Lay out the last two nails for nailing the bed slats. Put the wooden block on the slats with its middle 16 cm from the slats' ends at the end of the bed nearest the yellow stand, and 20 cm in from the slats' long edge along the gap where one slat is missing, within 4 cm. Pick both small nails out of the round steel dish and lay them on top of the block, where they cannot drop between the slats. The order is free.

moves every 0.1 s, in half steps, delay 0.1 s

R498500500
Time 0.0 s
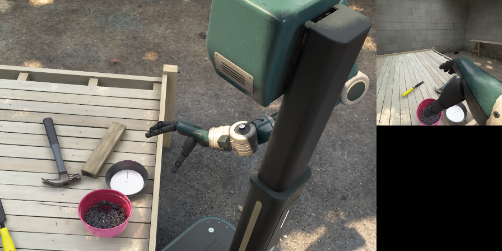C546 R510732452430566472437461567096t515488623i521606624m504606625r487607622l472604602e629689487

R492498511500498498500t500505501i500495501m500495500r500495500l500497502
R481496529
R465492553503494494500i500495501m500495500r500495500l500497502
R451488573503492492500t500504500i500496500m500495500r500495500l500496502
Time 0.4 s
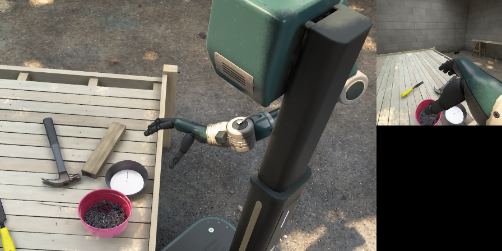C546 R508731456431567471436462566094t515493624i521601625m504602625r488602622l472602604e629689488

R443484586504488490500t500507501i500497500m500499500e463508577
R442484590504486488500t500519502i500491501m500496500e447504609
R440484591506484489500t500505501i500498500m500498500e436494627
R440484591506484487500t500496499i500501500e430482630
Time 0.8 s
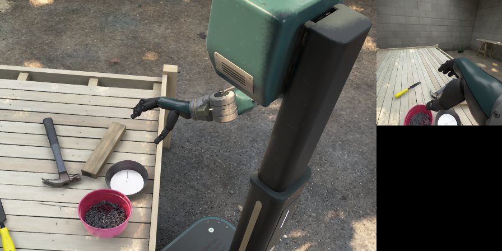C546 R497729473439572468428465559076t515505626i521594626m504598625r488598622l472598606e621690502

R440482591506484487500e425468631
R442482590505484485500e424454627
R442484590505484485500e423442619
R440484589505484485500t500499500e421432608
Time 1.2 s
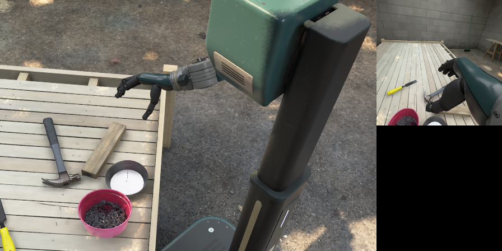C546 R485726492449579464418470549085t515497624i521597626m504597625r488598622l472598606e606685528

R440484589506484487500e422422601
R442482590506484487500
R442484590504486487500
R442482590504488488500
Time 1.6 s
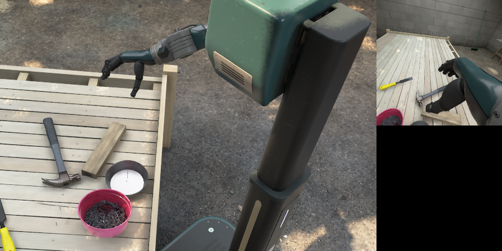C546 R474723510461584463411476539086t515496624i521597626m504597625r488598622l472598606e590670548

R443482586504488490500
R448484582503492492500
R454486571503494494500
R464488557
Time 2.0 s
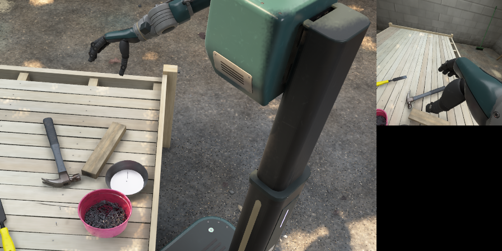C546 R463720528469587462407481532086t515496624i521597626m504597625r488598622l472598606e574652559

R476490536
R491496515
hold
hold
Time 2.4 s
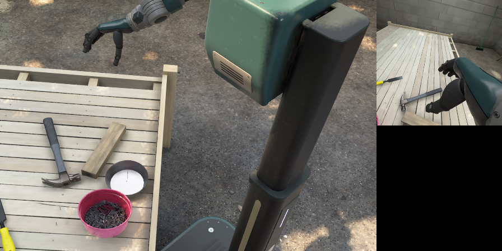C546 R459719535470588462407481531086t515496624i521597626m504597625r488598622l472598606e567643561

hold
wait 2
R499498494
hold
R499498494
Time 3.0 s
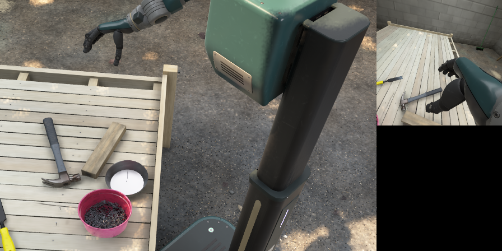C546 R459719535470588462407481531086t515496624i521597626m504597625r488598622l472598606e567643561

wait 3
R500502498
R500508498e498506500
R501514496e498514500
R501522496e498522500
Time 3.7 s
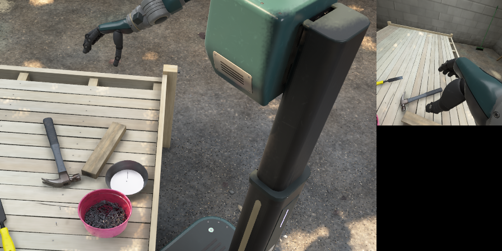C546 R459719534470588462407481531086t515496624i521597626m504597625r488598622l472598606e567643561

R501528496e498528502
R500536498e498534502
R500542498e498542500
R500548498e498546498
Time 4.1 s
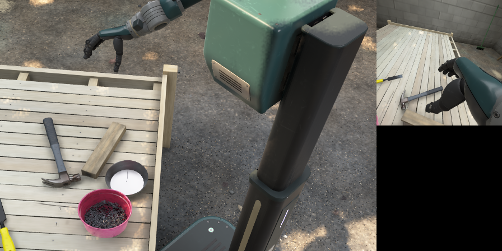C546 R459725534470588462407481531086t515496624i521597626m504597625r488598622l472598606e567649561

R501554496e496550497
R499552496e496550497
R501548496e498546500
R500542498e498542500
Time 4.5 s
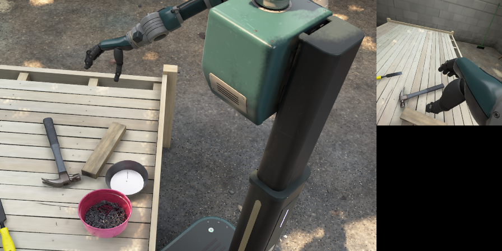C546 R459736534470588462407481531086t515496624i521597626m504597625r488598622l472598606e567660560

R500540498e498538502
R500542498e498542500
R501544496e498542500
R501540496e498542500
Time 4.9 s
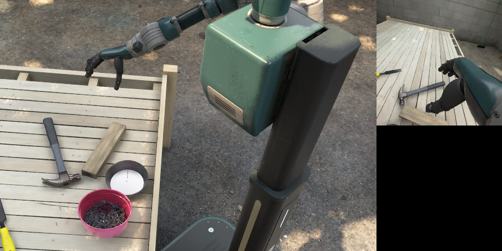C546 R459745534470588462407481531086t515496624i521597626m504597625r488598622l472598606e567668560

R500538498e498540502
R500542498e498542502
R500548498e498546500
R499546496e498544500
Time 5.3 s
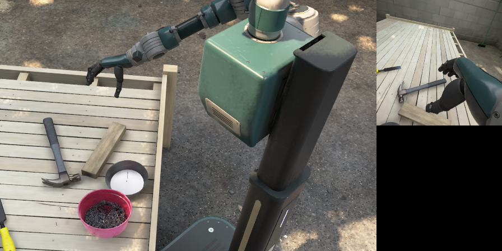C546 R459753534470588462407481531086t515496624i521597626m504597625r488598622l472598606e567677561

R499546496e498546500
R500546498e498546500
R500546498e500544500
R500542498e500542500
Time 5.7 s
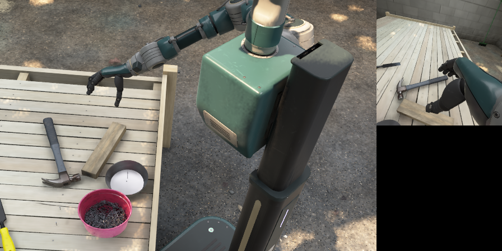C546 R459763534470588462407481531086t515496624i521597626m504597625r488598622l472598606e567687560

R501542496e498542500
R500540498e498540500
R500540498e498540500
R500540498e498540500
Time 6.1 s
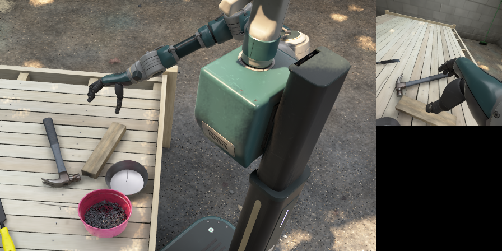C546 R459772534470588462407481531086t515496624i521597626m504597625r488598622l472598606e567695560

R501540496e498540500
R500540498e498538502
R500542498e498540502
R500544498e498544502
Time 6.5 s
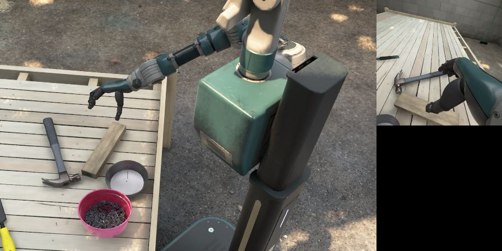C546 R459780534470588462407481531086t515496624i521597626m504597625r488598622l472598606e567704560

R500546498e500546500
R500546498e498546500
R500546498e498546500
R500544498e498544500
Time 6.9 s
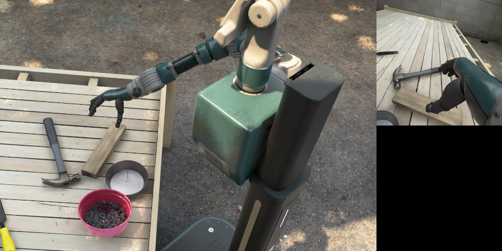C546 R459789534470588462407481531086t515496624i521597626m504597625r488598622l472598606e567713560

R500542498e498542500
R500540498e498542500
R500542498e498542500
R500540498e498540500
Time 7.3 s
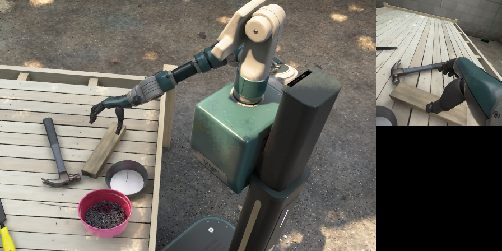C546 R459798534470588462407481531086t515496624i521597626m504597625r488598622l472598606e567722560

R500538498e498538502
R500532498e499534504
R500524498e499528504
R500514498e500518502
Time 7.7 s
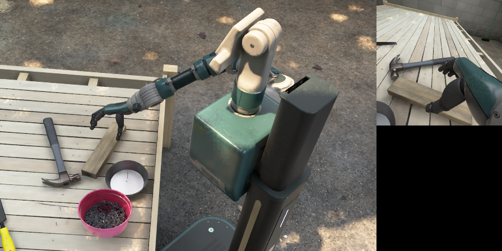C546 R459806534470588462407481531086t515496624i521597626m504597625r488598622l472598606e567730561

R500508498e498508500
Re496502499
hold
hold
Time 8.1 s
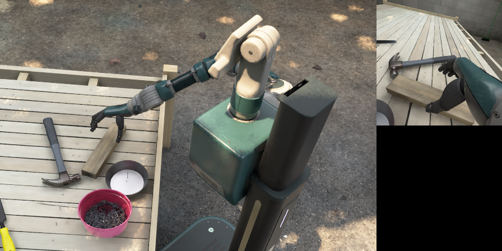C546 R459808534470588462407481531086t515496624i521597626m504597625r488598622l472598606e567732561

hold
R499518494t500505500i500496500m500495500r500495500l500499500
R497538491500502502500
R498554489
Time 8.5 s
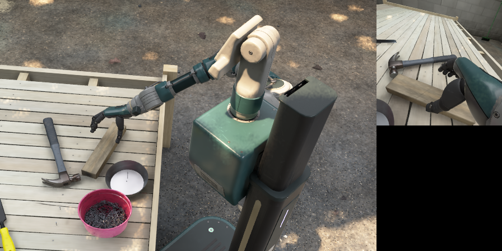C546 R459811534470588462407482531081t515499624i521594626m504595625r488595622l472597606e567733561

R496556489t500506501i500498500r500495500l500496502
R495550491502500500500t500502500i500499500m500498500r500498500l501489504
R495542493t500504500i500497500m500495500r500495500l501486503
R497532495i500497500m500495500r500495500
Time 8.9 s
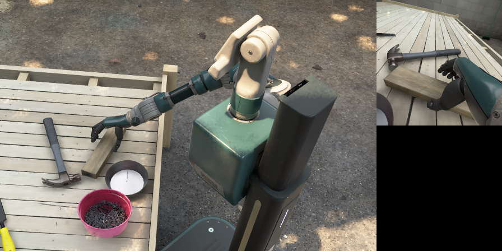C546 R458821532469587462407481531073t515504625i521592626m504591625r488590622l472590609e566743556

R499524494t500503500i500497500m500495500l500495500
R499512496t500504500i500496500m500495500r500495500l500495500
Rm500495500r500495500l500495500
Rt500504500i500496500m500495500r500495500l500495500
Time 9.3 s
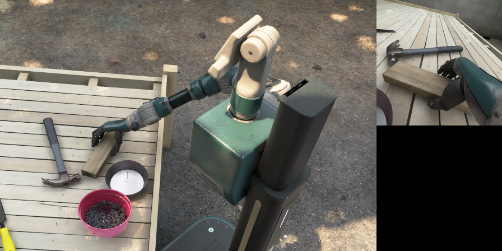C546 R457825531469587463407481531063t515508625i521587626m504585625r488584622l473580609e565746554

Rt500499500i500496500m500495500r500495500l500501500
Ri500496500m500495500r500495500l500501500
Ri500496500m500495500r500495500
Ri500496500m499500500r500495500
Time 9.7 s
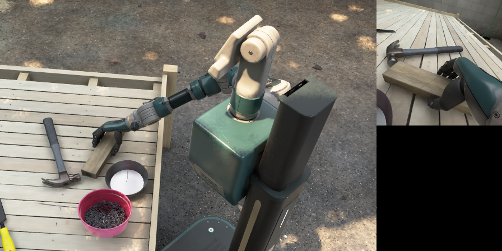C546 R457825531469587463407481531059t515507625i521583626m504579625r488578622l473580609e565746554

Ri500496500m500501500r500501500
Ri500495500
Rt500503500i500498500m500499500r500499500
Rt500513499i500494499m500496499l500499500
Rt501523497i500489498m500493498r500497499
Rt501527496i500486497m500493498r500496499l500498500
R502498502i500486498
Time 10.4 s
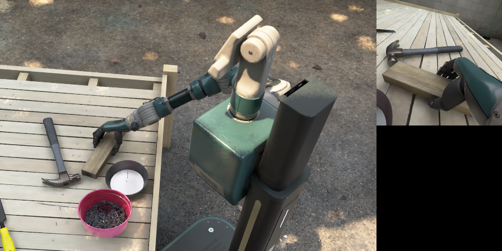C546 R457825531469587463407481531055t515509624i521579625m504578625r488577622l473579609e565747554

Rt501527496i500484498m500491499l500498500
hold
Rl500498500
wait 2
R500478498
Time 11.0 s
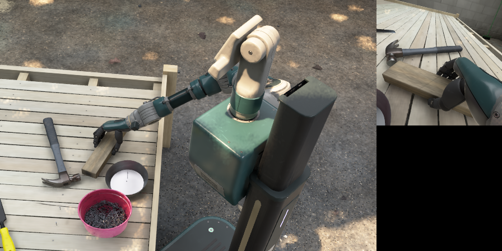C546 R457825532469587463407481531054t516509624i521578626m504577625r487576621l473577609e565746554

R502456502
R504438527
R511438553
R517452580
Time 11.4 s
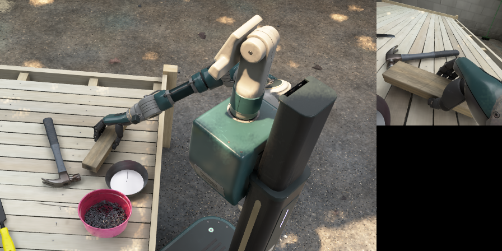C546 R458817535469587463407480532054t516509624i521578626m504577625r487576621l473576609e566741557

R521472595
R521490603
R519498603e471450503
R519510594
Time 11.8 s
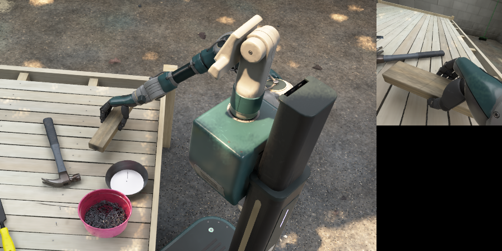C546 R462812555469587463407480532054t516509624i521578626m504577625r487576621l473576609e563725562

R516520584
R514532563e476528488
R511540544e486550486
R506544523e491556482
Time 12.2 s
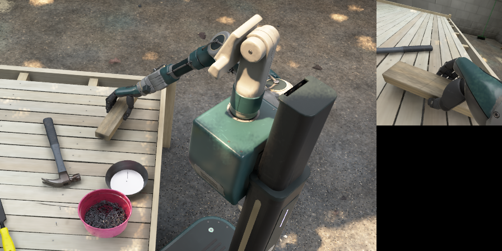C546 R465817570469587462407481531053t516509624i521578626m504577625r487576621l473576609e558724561

R502540511
R500530500t500529495i499485497
R502520498
R500508498
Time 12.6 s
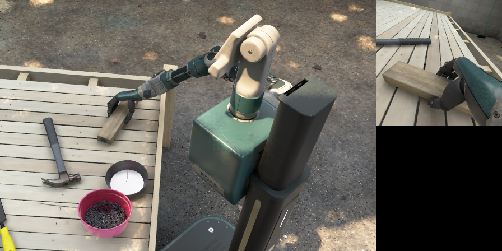C546 R465825573469587462407481531053t515509624i521578625m504577625r487576621l473576609e557733558

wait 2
Rt500522498i500489499m501494499
Rt500507500i500496500m500498500r500499500
Rt500499500i500501500m500501500r500501500l500501500
R500502498t500499500i500501500m500501500r500502500l500502500
Rt500499500i500502500m500502500r500502500l500503500
R500500498t500498500i500502500m500503500r500503500l500503500
R502484498t499495500i500507500m500507500r500507500l500507500
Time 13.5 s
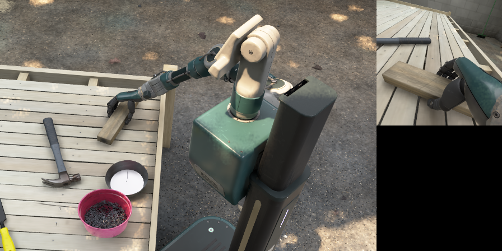C546 R465825573469587463407481531057t516507624i521580626m504578626r487578621l473578609e556734557

R504464499t499489500i500512500m500513500r500514500l500515498
R507436495t499493500
R511426486t500499500r500508500
R511438471
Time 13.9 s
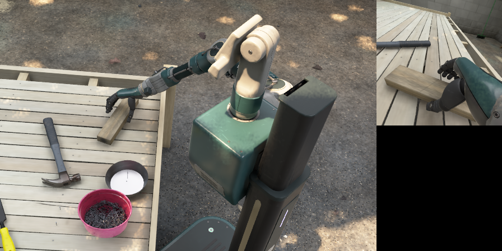C546 R466819573469587463407481532078t515498625i521591626m504590626r487590622l472592608e559728560

R513462462
R507482469
Rt500501500
R501498496
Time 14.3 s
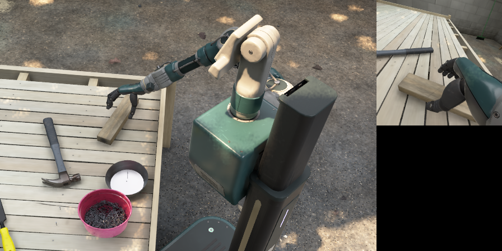C546 R468810567469588463407480532077t515501625i521592626m504592626r487593622l473594607e566721564

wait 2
Rm500499500
Rt500497500i499504500m500487497r500493499l500498501
Rt500492500i497509500m501465482r501468490l502482503
Rt500489499i495511499m502458463r502450467l506454493
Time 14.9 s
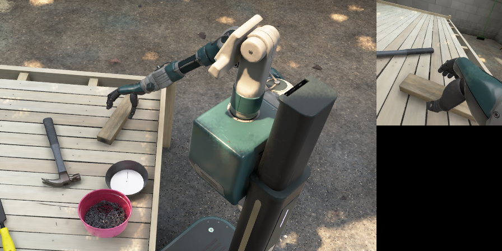C546 R468810567469587463407481532076t515501625i521593626m504589625r487591621l473594607e566720564

Rt500490498i495508498m502468454r502458451l507447467
Rr501481459l503466452
Ri499502499r501496480
Rt500499500m500499496l499503485
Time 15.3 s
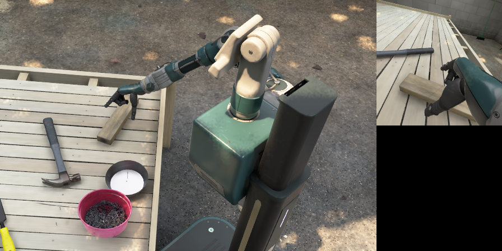C546 R468810567469587463407481531071t515489623i515605624m506545578r489540575l479537578e566720564

Rr501500498l501501497
Rr500501496l501501497
hold
R501498496t500503501i500492502l500500498
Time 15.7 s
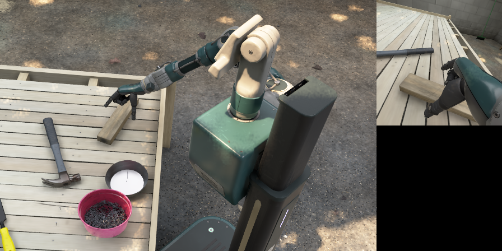C546 R468810567469587463407481531072t515488623i515605624m506544574r490540568l479539562e566720564

R504498478t500508502i500486502
R508500455t500511501i500484497
R513504423508494501500t500512500i500488493
R516502403517490505500t500509498i500490486
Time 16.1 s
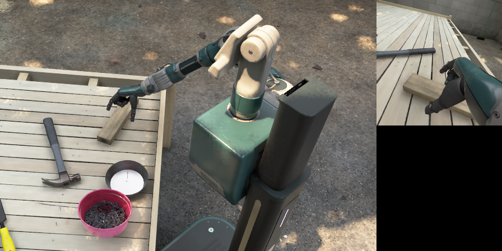C546 R469810563469587463407481531057t515495625i515591625m506544574r490540566l479539560e568721564

R518502390525484506500t500509493i501489486
R521502386530482505500t500512486i501490490
R517502383533480499500t501511484i502490495
R517502383531480495500t501511488i501491499
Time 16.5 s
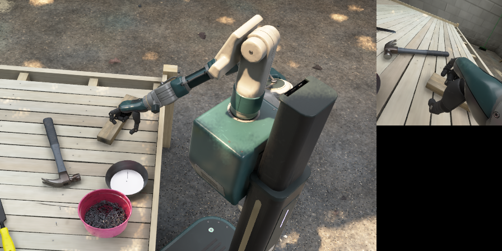C546 R473811543469592474405474519036t515509618i516576609m506544574r490540566l479539560e579731563

R516500383528480489500t501510495i500495500
R516502383525480482500t501510498i500496500
R513502385522480475500t500503500e417474498
R515506387519480473500e404472492
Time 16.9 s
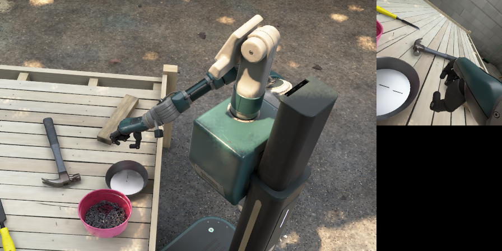C546 R476812520479597489402479501018t517523607i517568608m506543574r490540566l479539560e576734562

R515512399514484474500t500501500i500499500e409482485
R515520413510486479500t501503500e425500477
R510528443506492487500t500501499i500498499e451512480
R505534468t500505498i501494498m500500498r500500498l500500498e476522484
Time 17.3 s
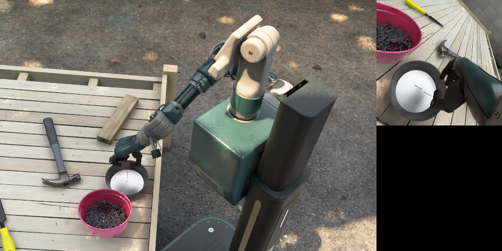C546 R480814500496600499401496487015t517525607i517567608m506543574r490540566l479539560e558732559

R502524488t500501500i500499500m501500500r500499500l501500500
Rt501505499i501496499m500500499r500500499l500500499
Rt500499501i499503501m500500501r500500501l500500501
hold
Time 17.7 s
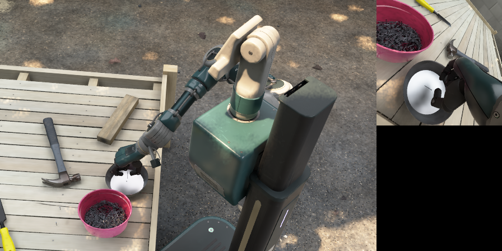C546 R481819496498600500401498486011t517528606i518564607m507543573r490540565l479539559e555735556

Rt500498501
R498510500t500504500i500496500
R498526500
R498540500
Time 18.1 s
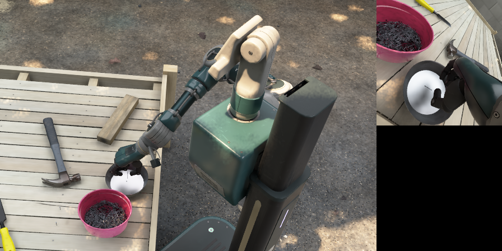C546 R481819496498600500401498486012t517528606i517565608m506543574r490540566l478539560e555735556

R498544500i500498499
R498540498t501507497i501493497m500500498r500500498l501500498
R500530498t500501500i500499500m500500501r500501500l501500500
R500518498t501504498i501495498m500500499r500500499l500500499
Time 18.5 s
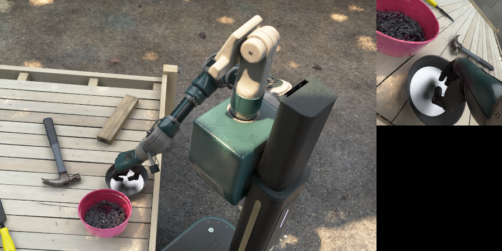C546 R480828496499600500401499486004t517533606i518560607m506543573r490540566l479539559e556741554

Rt500497502i499503502m500500501r500500501l500500501
hold
hold
hold
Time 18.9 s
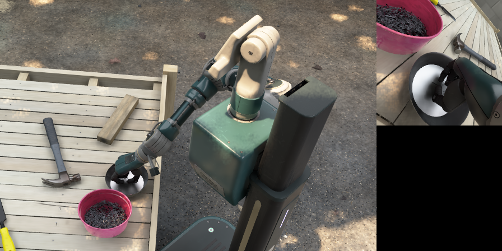C546 R480830496498600500401498486003t518534606i518560607m506543574r490540566l479539559e556743553

hold
R498504498
R498508498
R500510498
R500500498
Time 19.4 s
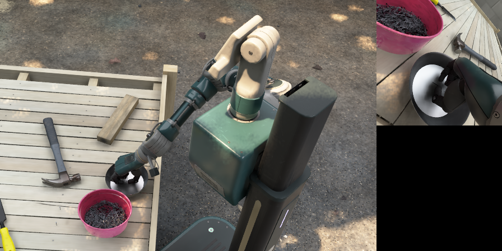C546 R480831496498600500401498486005t518533606i518561608m506543574r490540566l479539560e556743553

R500498500
hold
R500500500
hold
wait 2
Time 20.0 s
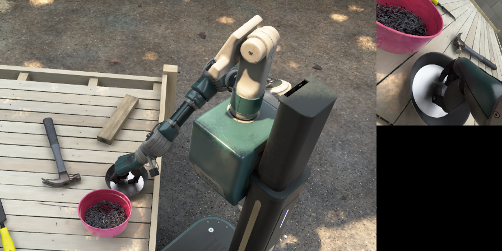C546 R480831496498600500401498486005t518533606i518561608m506543574r490540566l479539560e556743553

R500502500
Rt500503500i500497500
Rt500505500i501495500
Ri501495500
R500502498i501495500
Ri500495500
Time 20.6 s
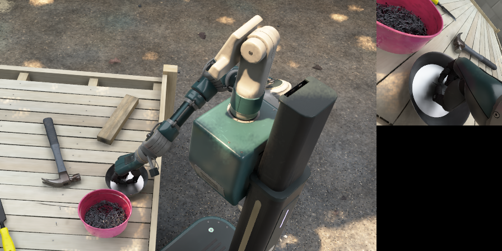C546 R480831496498600500401498486000t518537606i519557608m506543574r490540566l479539560e556743553

Rt500501500i500495500
Rt500502500
Rt500503500
Rt500504500
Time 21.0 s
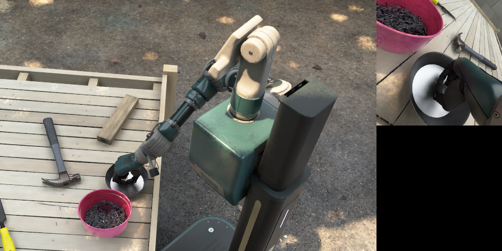C546 R480831496498600500401498486000t518538606i519552608m506543574r490540566l479539560e556743553

Rt500504500
Rt500501499i500498499
Rt500502498i501496498m500500498r500500497l500500498
Rm500500497l501500497
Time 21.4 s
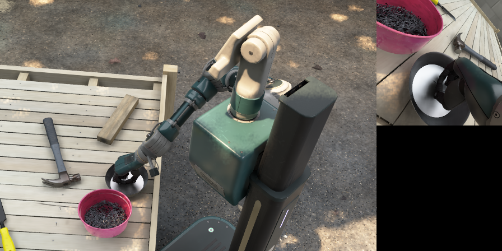C546 R480831496498600500401498486000t518540607i519552608m506543574r490540566l479539560e556743553

R502496498t500503498i501495498m500500497r500500497
R502488498m500500497r500500497l501501497
R500480498
R498478498m500500497r500500497l500500498
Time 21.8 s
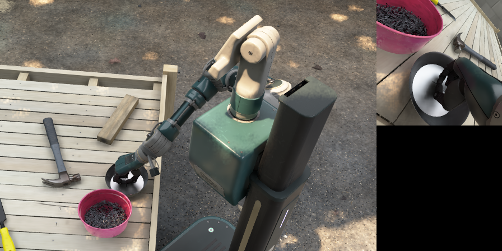C546 R480830496498600500401498486000t518540606i520551608m506543570r490540562l479539556e556743553

R500486498m500500497r500500497l500500498
hold
Rm500501497r500501498l500501498
hold
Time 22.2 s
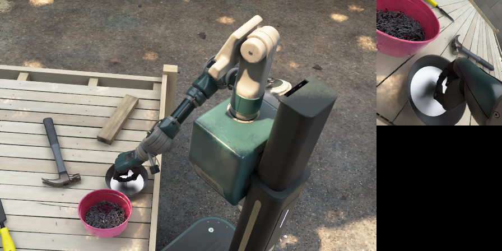C546 R480827496498600500401498486000t518539606i519550608m507543566r490540559l479540553e556741554

hold
R498476498r499502499
R500452502
R497430520505502507500e514460523
R497428542508506515500e536464526
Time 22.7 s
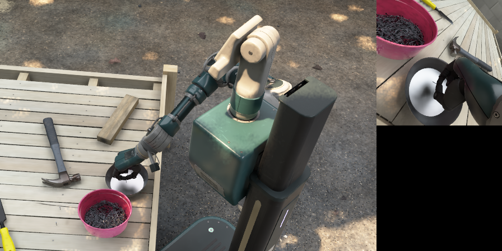C546 R480823496498600500401498486000t518539606i519550608m507544565r490542557l478541552e556739555

R493444568513510529500e563490523
R491470588516514537500e585520514
R490494598516518539500e593542503
R489502604514520539500e588548492
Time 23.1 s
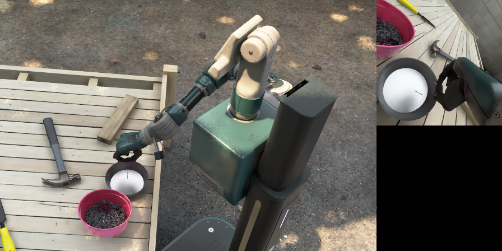C546 R478811509481598508402482491000t518539606i519550608m507544565r490542557l478541552e567736560

R488504608509520532500e573538490
R487504611504520523500e554522493
R483502613496520510500e526500500
R482502610488522496500e500478510
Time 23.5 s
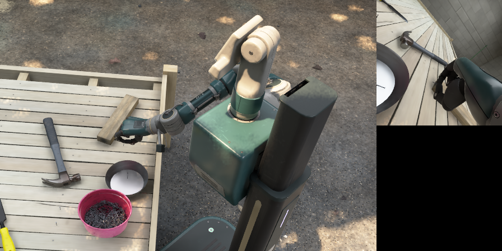C546 R475811531462591518408461503000t518539606i519550608m507544565r490542557l478541552e582743559

R478500610483522483500e468448521
R478502608480520474500e441420527
R477500600479516468500e421402523
R481502592480514464500
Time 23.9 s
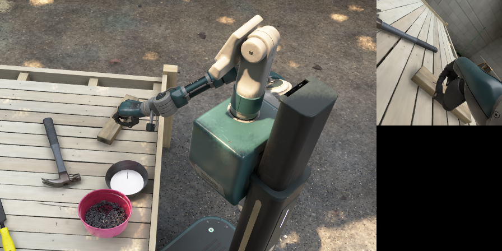C546 R471813554473595513406471520000t518539606i519550608m507544565r490542557l478541552e577734562

R483504578485512469500
R487508567489510478500
R493516552491508480500
R494518548492506487500
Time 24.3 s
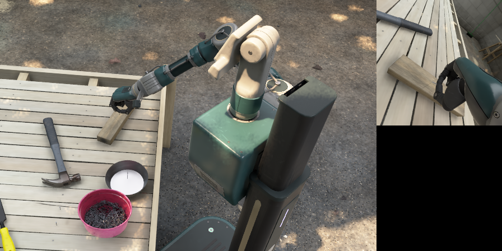C546 R468814570494600503405493530000t517539606i519550608m507544565r490542557l478541552e559716563

R491524541497504493500e424482467
R495534532t501505498
R500538514
R499530504
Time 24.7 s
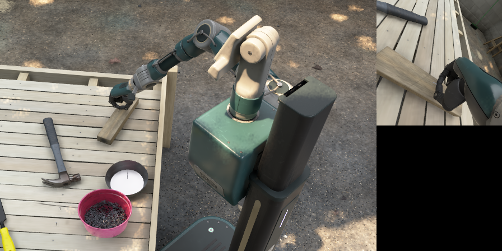C546 R467819579500600500405500532000t517540606i519550608m507544565r490542557l478541552e544711557

R500516498
Re512520502
hold
hold
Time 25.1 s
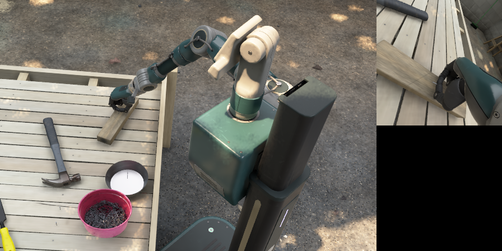C546 R466823580500600500405500533000t518540607i519551608m507544565r490542557l478541552e543715556

hold
R501500494
R503504496
R503508496
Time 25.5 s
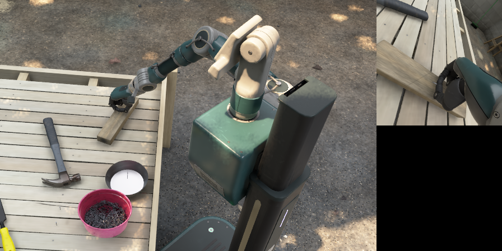C546 R466824580500600500405500533000t518540607i519551608m507544565r490542557l478541552e544716556

R503508496e510518502
R503498496e500502500
Re496498499
hold
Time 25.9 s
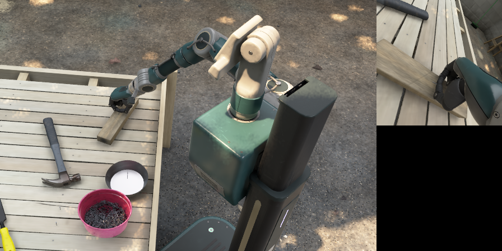C546 R467824580500600500406500533000t518540606i519551608m507544565r490542557l478541552e545717557

hold
hold
hold
R501498494t501503498e504504501
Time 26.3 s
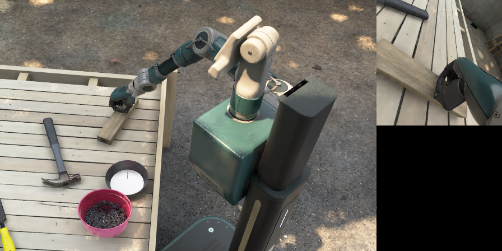C546 R467824580500600500405500533000t518540607i519551608m507544565r490542557l478541552e544716556

R501496494t500501499i500498499e510508504
Rt500499500i500501500
Rt500499500
Rt500498500i500502500
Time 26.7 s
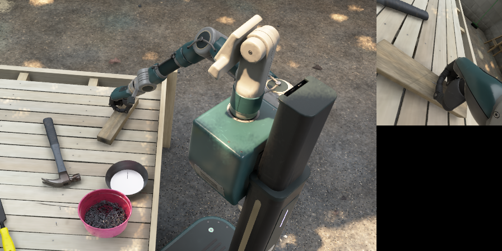C546 R467824580500600500405500533000t517539606i519551608m507544565r490542557l478541552e546717557

Rt500496500i499505500m500500502r500499501l500500501
Rt500491501i499510500m500499505r500500503l500499504
Rt500494501i499509500m500500503r500500504l500499503
Rt500497500m500500502r500499503l500500503
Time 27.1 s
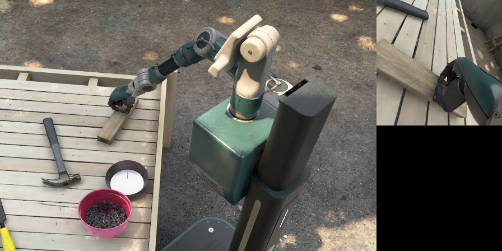C546 R467824580500600500405500533003t517533607i519558608m507543568r490542559l478540555e546717557

Rm500500505r500500502l500500503
R503494496r500500502l501500502
R503476492m500500505r500500502
R504458487r500500502l501500501e524480516
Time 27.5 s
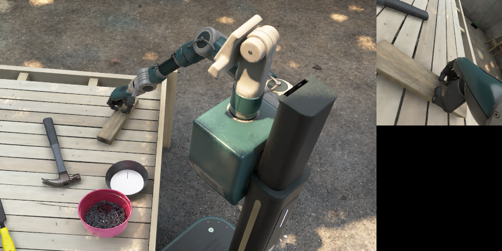C546 R467824580500600500405500533006t517532607i518562608m507543573r490542563l478540558e546717557

R506458477504498503500r500500502
R509474469507496507500e555510521
R508482467509496510500r500499501l500499501e562528518
R505484468508496512500r500499501e564542515
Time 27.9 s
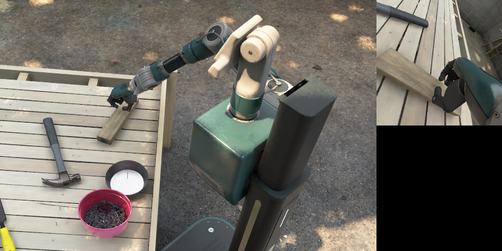C546 R468817576497600503405496531006t517532607i518562608m507544574r490541565l479540559e553715561

R505484470508496512500e559542510
R507484469508496512500
R510488451513492516500r500500501
R516492430522490524500e587600486
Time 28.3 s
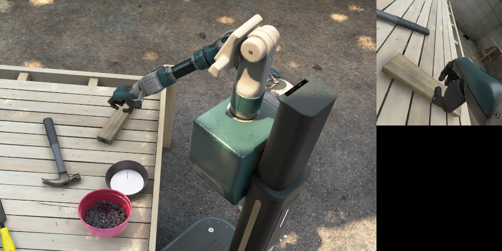C546 R469813570489599508405487528006t517532607i518562608m507544574r490541565l478539559e566723563

R521496412531488532500e596622471
R524498403535486532500e584616459
R523498388534482526500e558590459
R524500380532482514500e530562465
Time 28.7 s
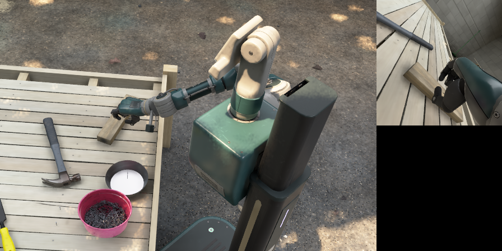C546 R472812553468591526408464514006t517532607i518562608m507544574r490541566l478539559e582743559

R521502374525480498500e499534480
R517502373515480482500e469510493
R516502379505480468500e444490505
R515500385499482457500
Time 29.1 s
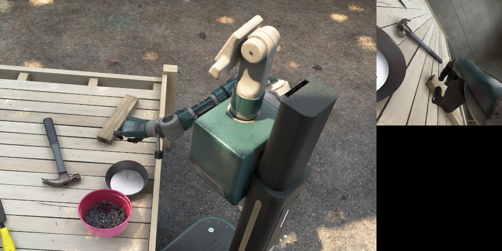C546 R476812529467588535406466497006t517532607i518562608m507544574r490541566l478539559e584751554

R516506393493484454500
R515512401491484458500
R513522421491488468500
R509530445495494483500e462508486
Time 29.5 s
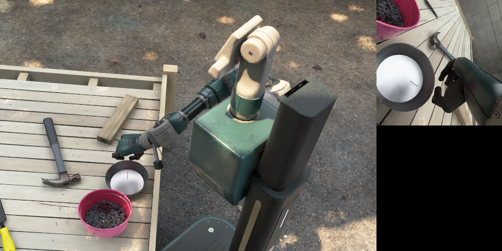C546 R480814508490595529401494486006t517532607i518562608m507544574r490541566l478539559e569748554

R505528470
R502516488
hold
hold
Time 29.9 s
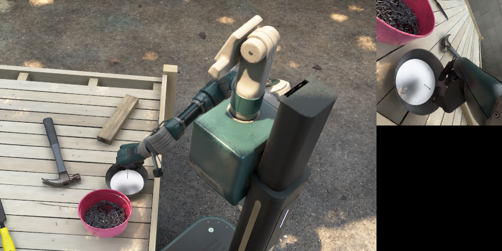C546 R481818503494596527401498485006t517532607i518562608m507544574r490541566l478539559e564750552

R498518500
R495538503500500498500
R495548503
R497544504
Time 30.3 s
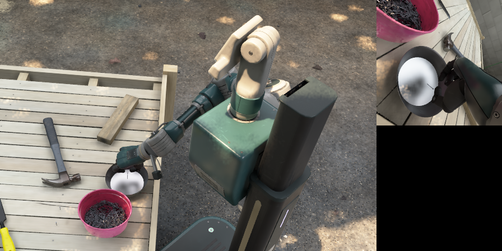C546 R481823504495596527401499485006t517532607i518562608m507544574r490541566l478539559e564752551

R500538502
R500528502t500503500i500497500
R500516500t500505500i500495500
Ri500495500
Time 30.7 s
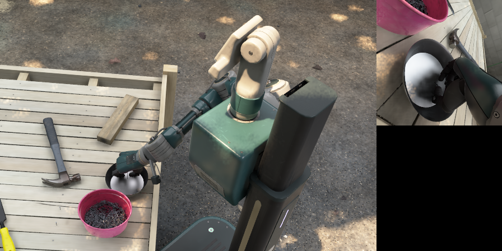C546 R480830504495596527401499485004t517533607i518560608m507544574r490541566l478539559e565755548

Ri500495500
Ri500495500
R502504498500500500500t500501500
Rt500502500i500496500
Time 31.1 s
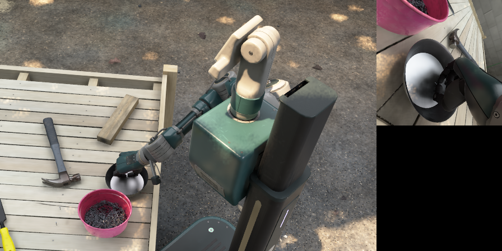C546 R480830504494596527401499485000t517537606i519554607m507544574r490541566l478539559e565755548

Rt500502500
R500504498498500500500t500503501i500498501
R501504492494500499500t500504501
R503504484488500498500
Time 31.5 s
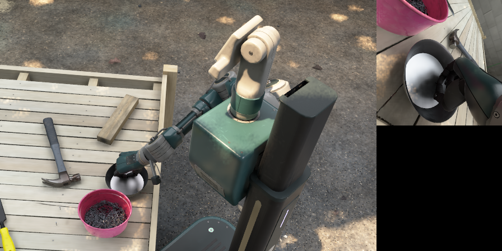C546 R480830504494596526401498485000t517540606i519551607m507544574r490541566l478539559e565756548

R504506476479500494500t501501499i500499500e499492506
R505506472471498493500t502502497i501496497m500500498r500500498l501500498e501490508
R506506475468498495500t502504497i501495497m500500497r500500497e505490509
R505504481470500495500t501502498i500498499r500500498
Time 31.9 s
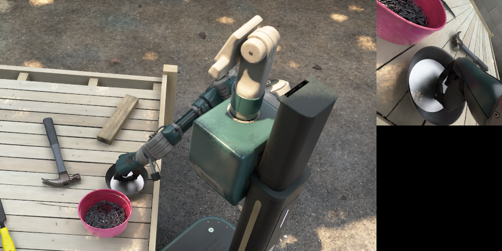C546 R481831499497599511401499484000t517539606i519551607m507544573r490541565l479539559e565754549

R502502488482500497500t500501500i500501501m500500501r500500501l500500501
R501500494492500499500t500500501i500502501r500500502
R500498500t500499501i499503501m500500502
R499498506t500498500i499504500m500500501l500500501
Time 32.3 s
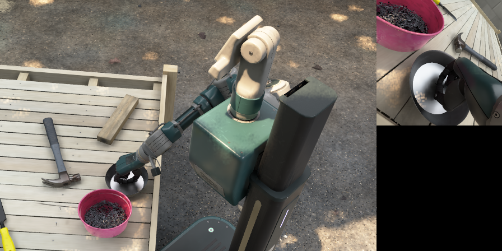C546 R481831497499600500401499484000t516540606i519553607m507544573r490540565l479539559e566753550

R499498506t500497500i499504500
Rt500494500i499506500
Ri499505500
Rt501497500
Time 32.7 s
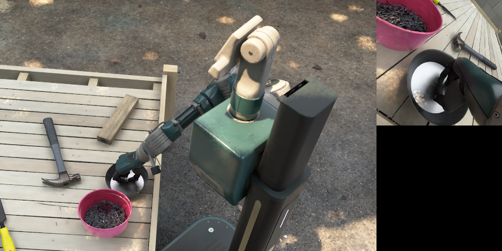C546 R481831498499600500401499485001t517535606i518558607m507544574r490540566l478539560e566752551

hold
R500502500
R500506500
R500508498
R500500498
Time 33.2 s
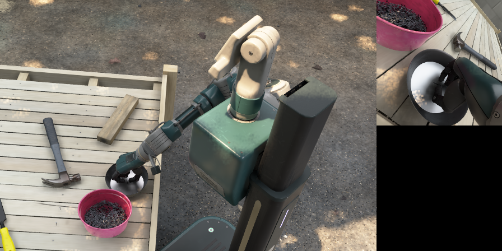C546 R481831498499600500401498484004t517534606i518560607m507544574r490540566l478539560e566752551

Rt500499501i500501501
hold
hold
hold
Rt500499501
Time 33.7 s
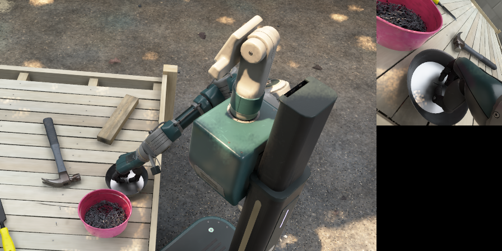C546 R481831498499600500401499485004t517533606i518561608m507544574r490540566l478539560e566752551

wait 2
R500502498t500502501i500497500
Rt500504500i500495500
hold
Rt500503500i501495500
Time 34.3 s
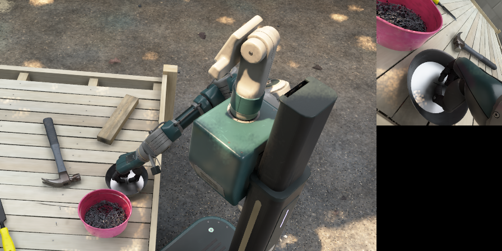C546 R481831498499600500401499485001t517535606i518559608m507544574r490540566l478539560e566752551

Ri501495500
R500502500i501495500
Rt500502500
Rt500503500
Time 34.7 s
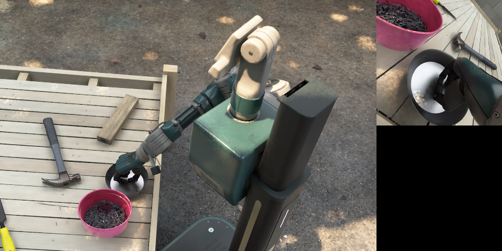C546 R481831498499600500401499484000t517538606i519552608m507544574r490540566l478539560e566753551

Rt500504500
Rt500504500
Rt500501499i500498499
Rt501503498i501496498m500500497r500500498l501501498
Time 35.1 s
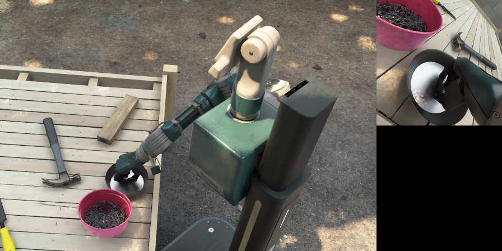C546 R481831498499600499401498484000t517540607i520552608m507544574r490540566l478539560e566752551

Rr500500497
R500496498m500500497l501500497
R500488498i500496498m500500497r500500497l500500498
R500480498t500503498m500500497r500500497l500500498
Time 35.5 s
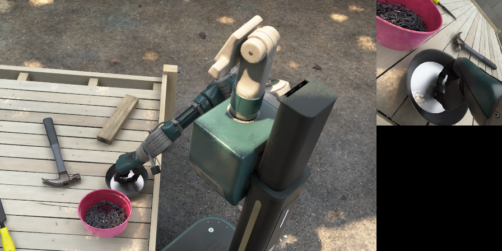C546 R481831498499600500401499485000t518540606i520551608m507544571r490540563l479540557e566752551

R500478498m500500497l500500498
Rm500500497r500500497l501501498
hold
Rm500500497r500501498l500501498
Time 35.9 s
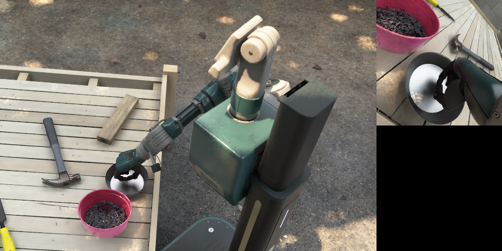C546 R481827498499600500401498485000t518540606i520551608m507544567r490540560l479540555e566751552

hold
hold
R500474498m500501499r500501499
R500448502502500502500
R494428521506504511500
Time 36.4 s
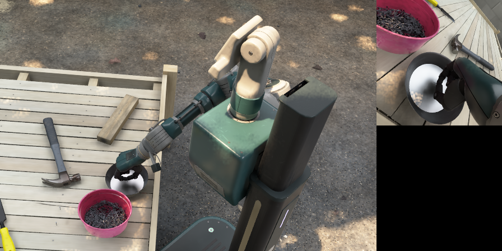C546 R481826498499600500401499485000t517540606i520551608m507544564r490541558l478541553e566750552

R493430541511508522500e539480519
R489448565513514533500e561498512
R485472579513516541500e575520498
R481494592513518543500e578536485
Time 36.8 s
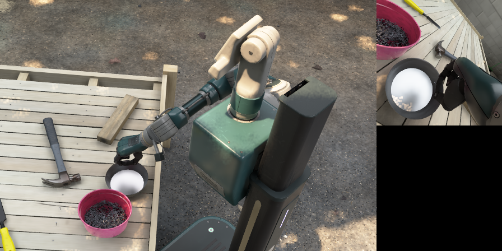C546 R479812506485599506402486489000t517540606i520551608m507545564r490542558l478541553e573747556

R477500602512520538500
R476506609506522527500
R473506613498524512500
R471504613489524494500e481470519
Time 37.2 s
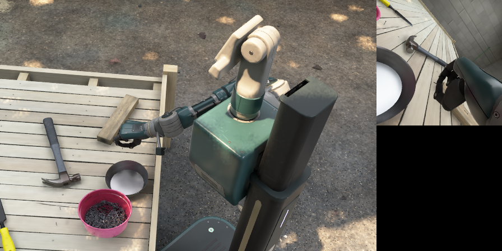C546 R474811526463591516407462500000t517540606i520551608m507545564r490542558l478541553e586753553

R467500610481522479500e449436538
R466500604479520468500e426414542
R468502594478518462500
R473510589480516460500
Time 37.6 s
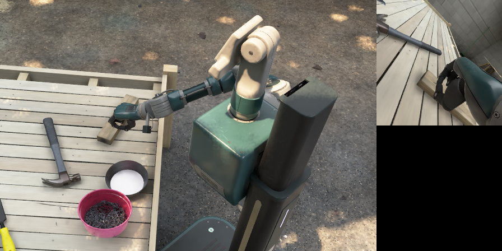C546 R468813548476596511405474519000t517540606i520551608m507545564r490542558l478541553e578743559

R476518585484514463500e410438503
R481530568490508476500e437484489
R486538544
R496540522
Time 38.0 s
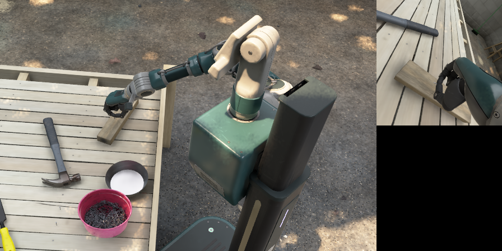C546 R463816565499600501404499529000t517540606i520551608m507545564r490542558l478541553e561731560

R497530508
R500518498
R501508496
hold
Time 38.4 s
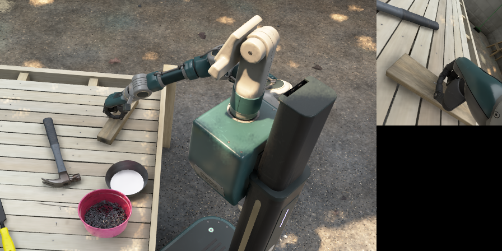C546 R463823569500600500404500529000t517540606i520551608m507545564r490542558l478541553e558734558

hold
R500500498
R500504498
R500508498
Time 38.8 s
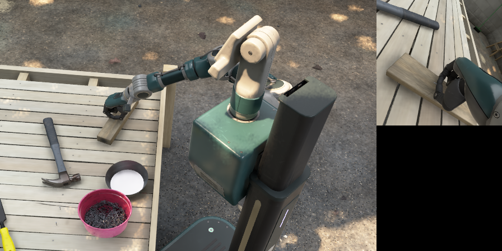C546 R463823569500600500404500529000t517540606i520551608m507545564r490542558l478541553e558735558

R501510496
R501508496
R500498498
hold
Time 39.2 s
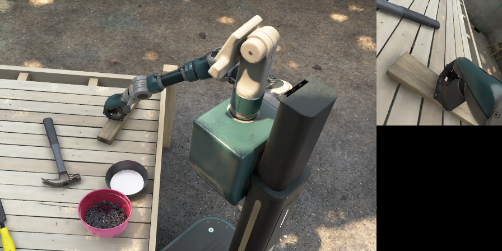C546 R463825569500600500404500529000t517540606i520551608m507545564r490542558l478541553e558736557

hold
hold
hold
hold
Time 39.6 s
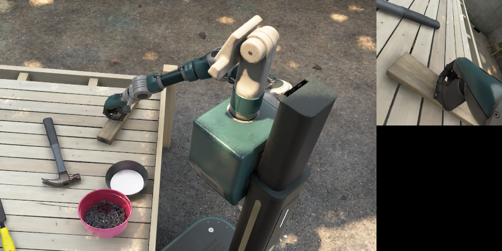C546 R463825568500600500404500529000t517540606i520551608m507545564r490542558l478541553e558735557

hold
R500496498t500501499i500499499
Rt500499500i500501500
hold
Rt500498500i500502500
Rt500495500i499507500m500499503r500500502l500500502
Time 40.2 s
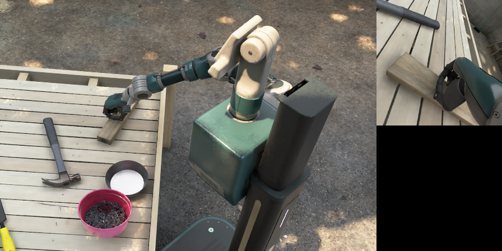C546 R463824569500600500404500529000t517539606i520551608m507545564r490542558l478541553e558735557

Rt500492500i499510500m500499506
Rt500495500i499508500m500499507r500497504l501498503
Rm499500506r500497504l501498503
R501490496i499501500m499500504l500499503
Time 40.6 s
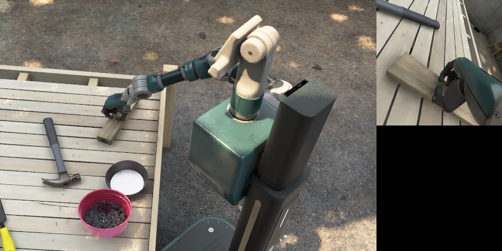C546 R463824569500600500404500529005t517532606i519560608m507543569r490541560l478540555e558735557

R501474496r500500502l500500502
R504450499503500505500t500494501i499506500m500500502r500500502l500500502
R512430500510500514500t499489501i498512500
R526424500515500521500t498486502i498516500r500501501l500500502
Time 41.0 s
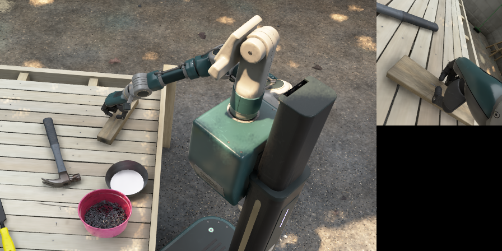C546 R463820568499600501404499529007t517531606i518563608m506543573r490539564l479539558e560733559

R537432498518500525500t497485507i498517508r500501501
R545442499519500530500t498484514i498517517
R546446502521500530500t499481515i499516515
R548448504519500530500t503480510i500513508
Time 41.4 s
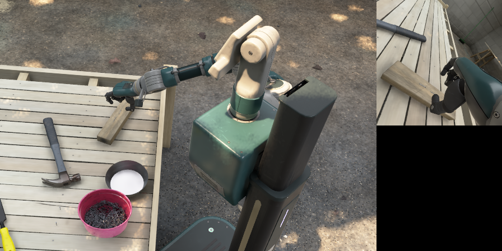C546 R469805569482598513406479528036t515513614i515585617m506543574r490540565l478539560e578734562

R546452504518500527500t502483503i501514500
R544458503516500523500t501490500i501511499e573514488
R538464502513500516500t498494499
R526474500509500510500
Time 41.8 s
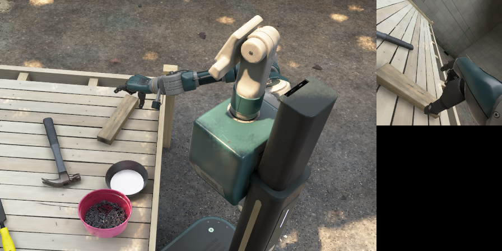C546 R477795571465590525412459524068t517491624i515604624m506543574r490540566l478539560e595738560

R512488500503500505500
hold
hold
hold
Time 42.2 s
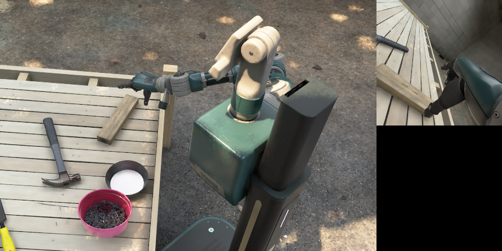C546 R480792571460587528414454522072t515488623i515606624m506543574r490540566l478539560e600738559

hold
hold
hold
hold
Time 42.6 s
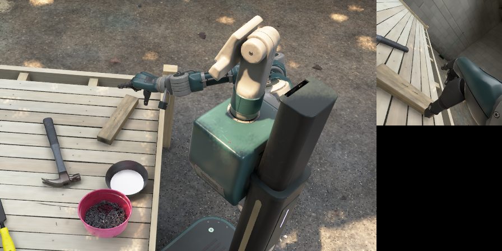C546 R480792571460587528414454522072t515488623i515606624m506543574r490540566l478539560e600738559

hold
hold
hold
hold
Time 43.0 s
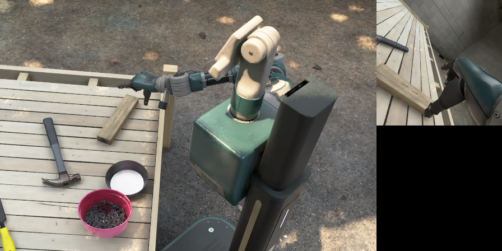C546 R480792571460587528414454522072t515488623i515606624m506543574r490540566l478539560e600738559

done
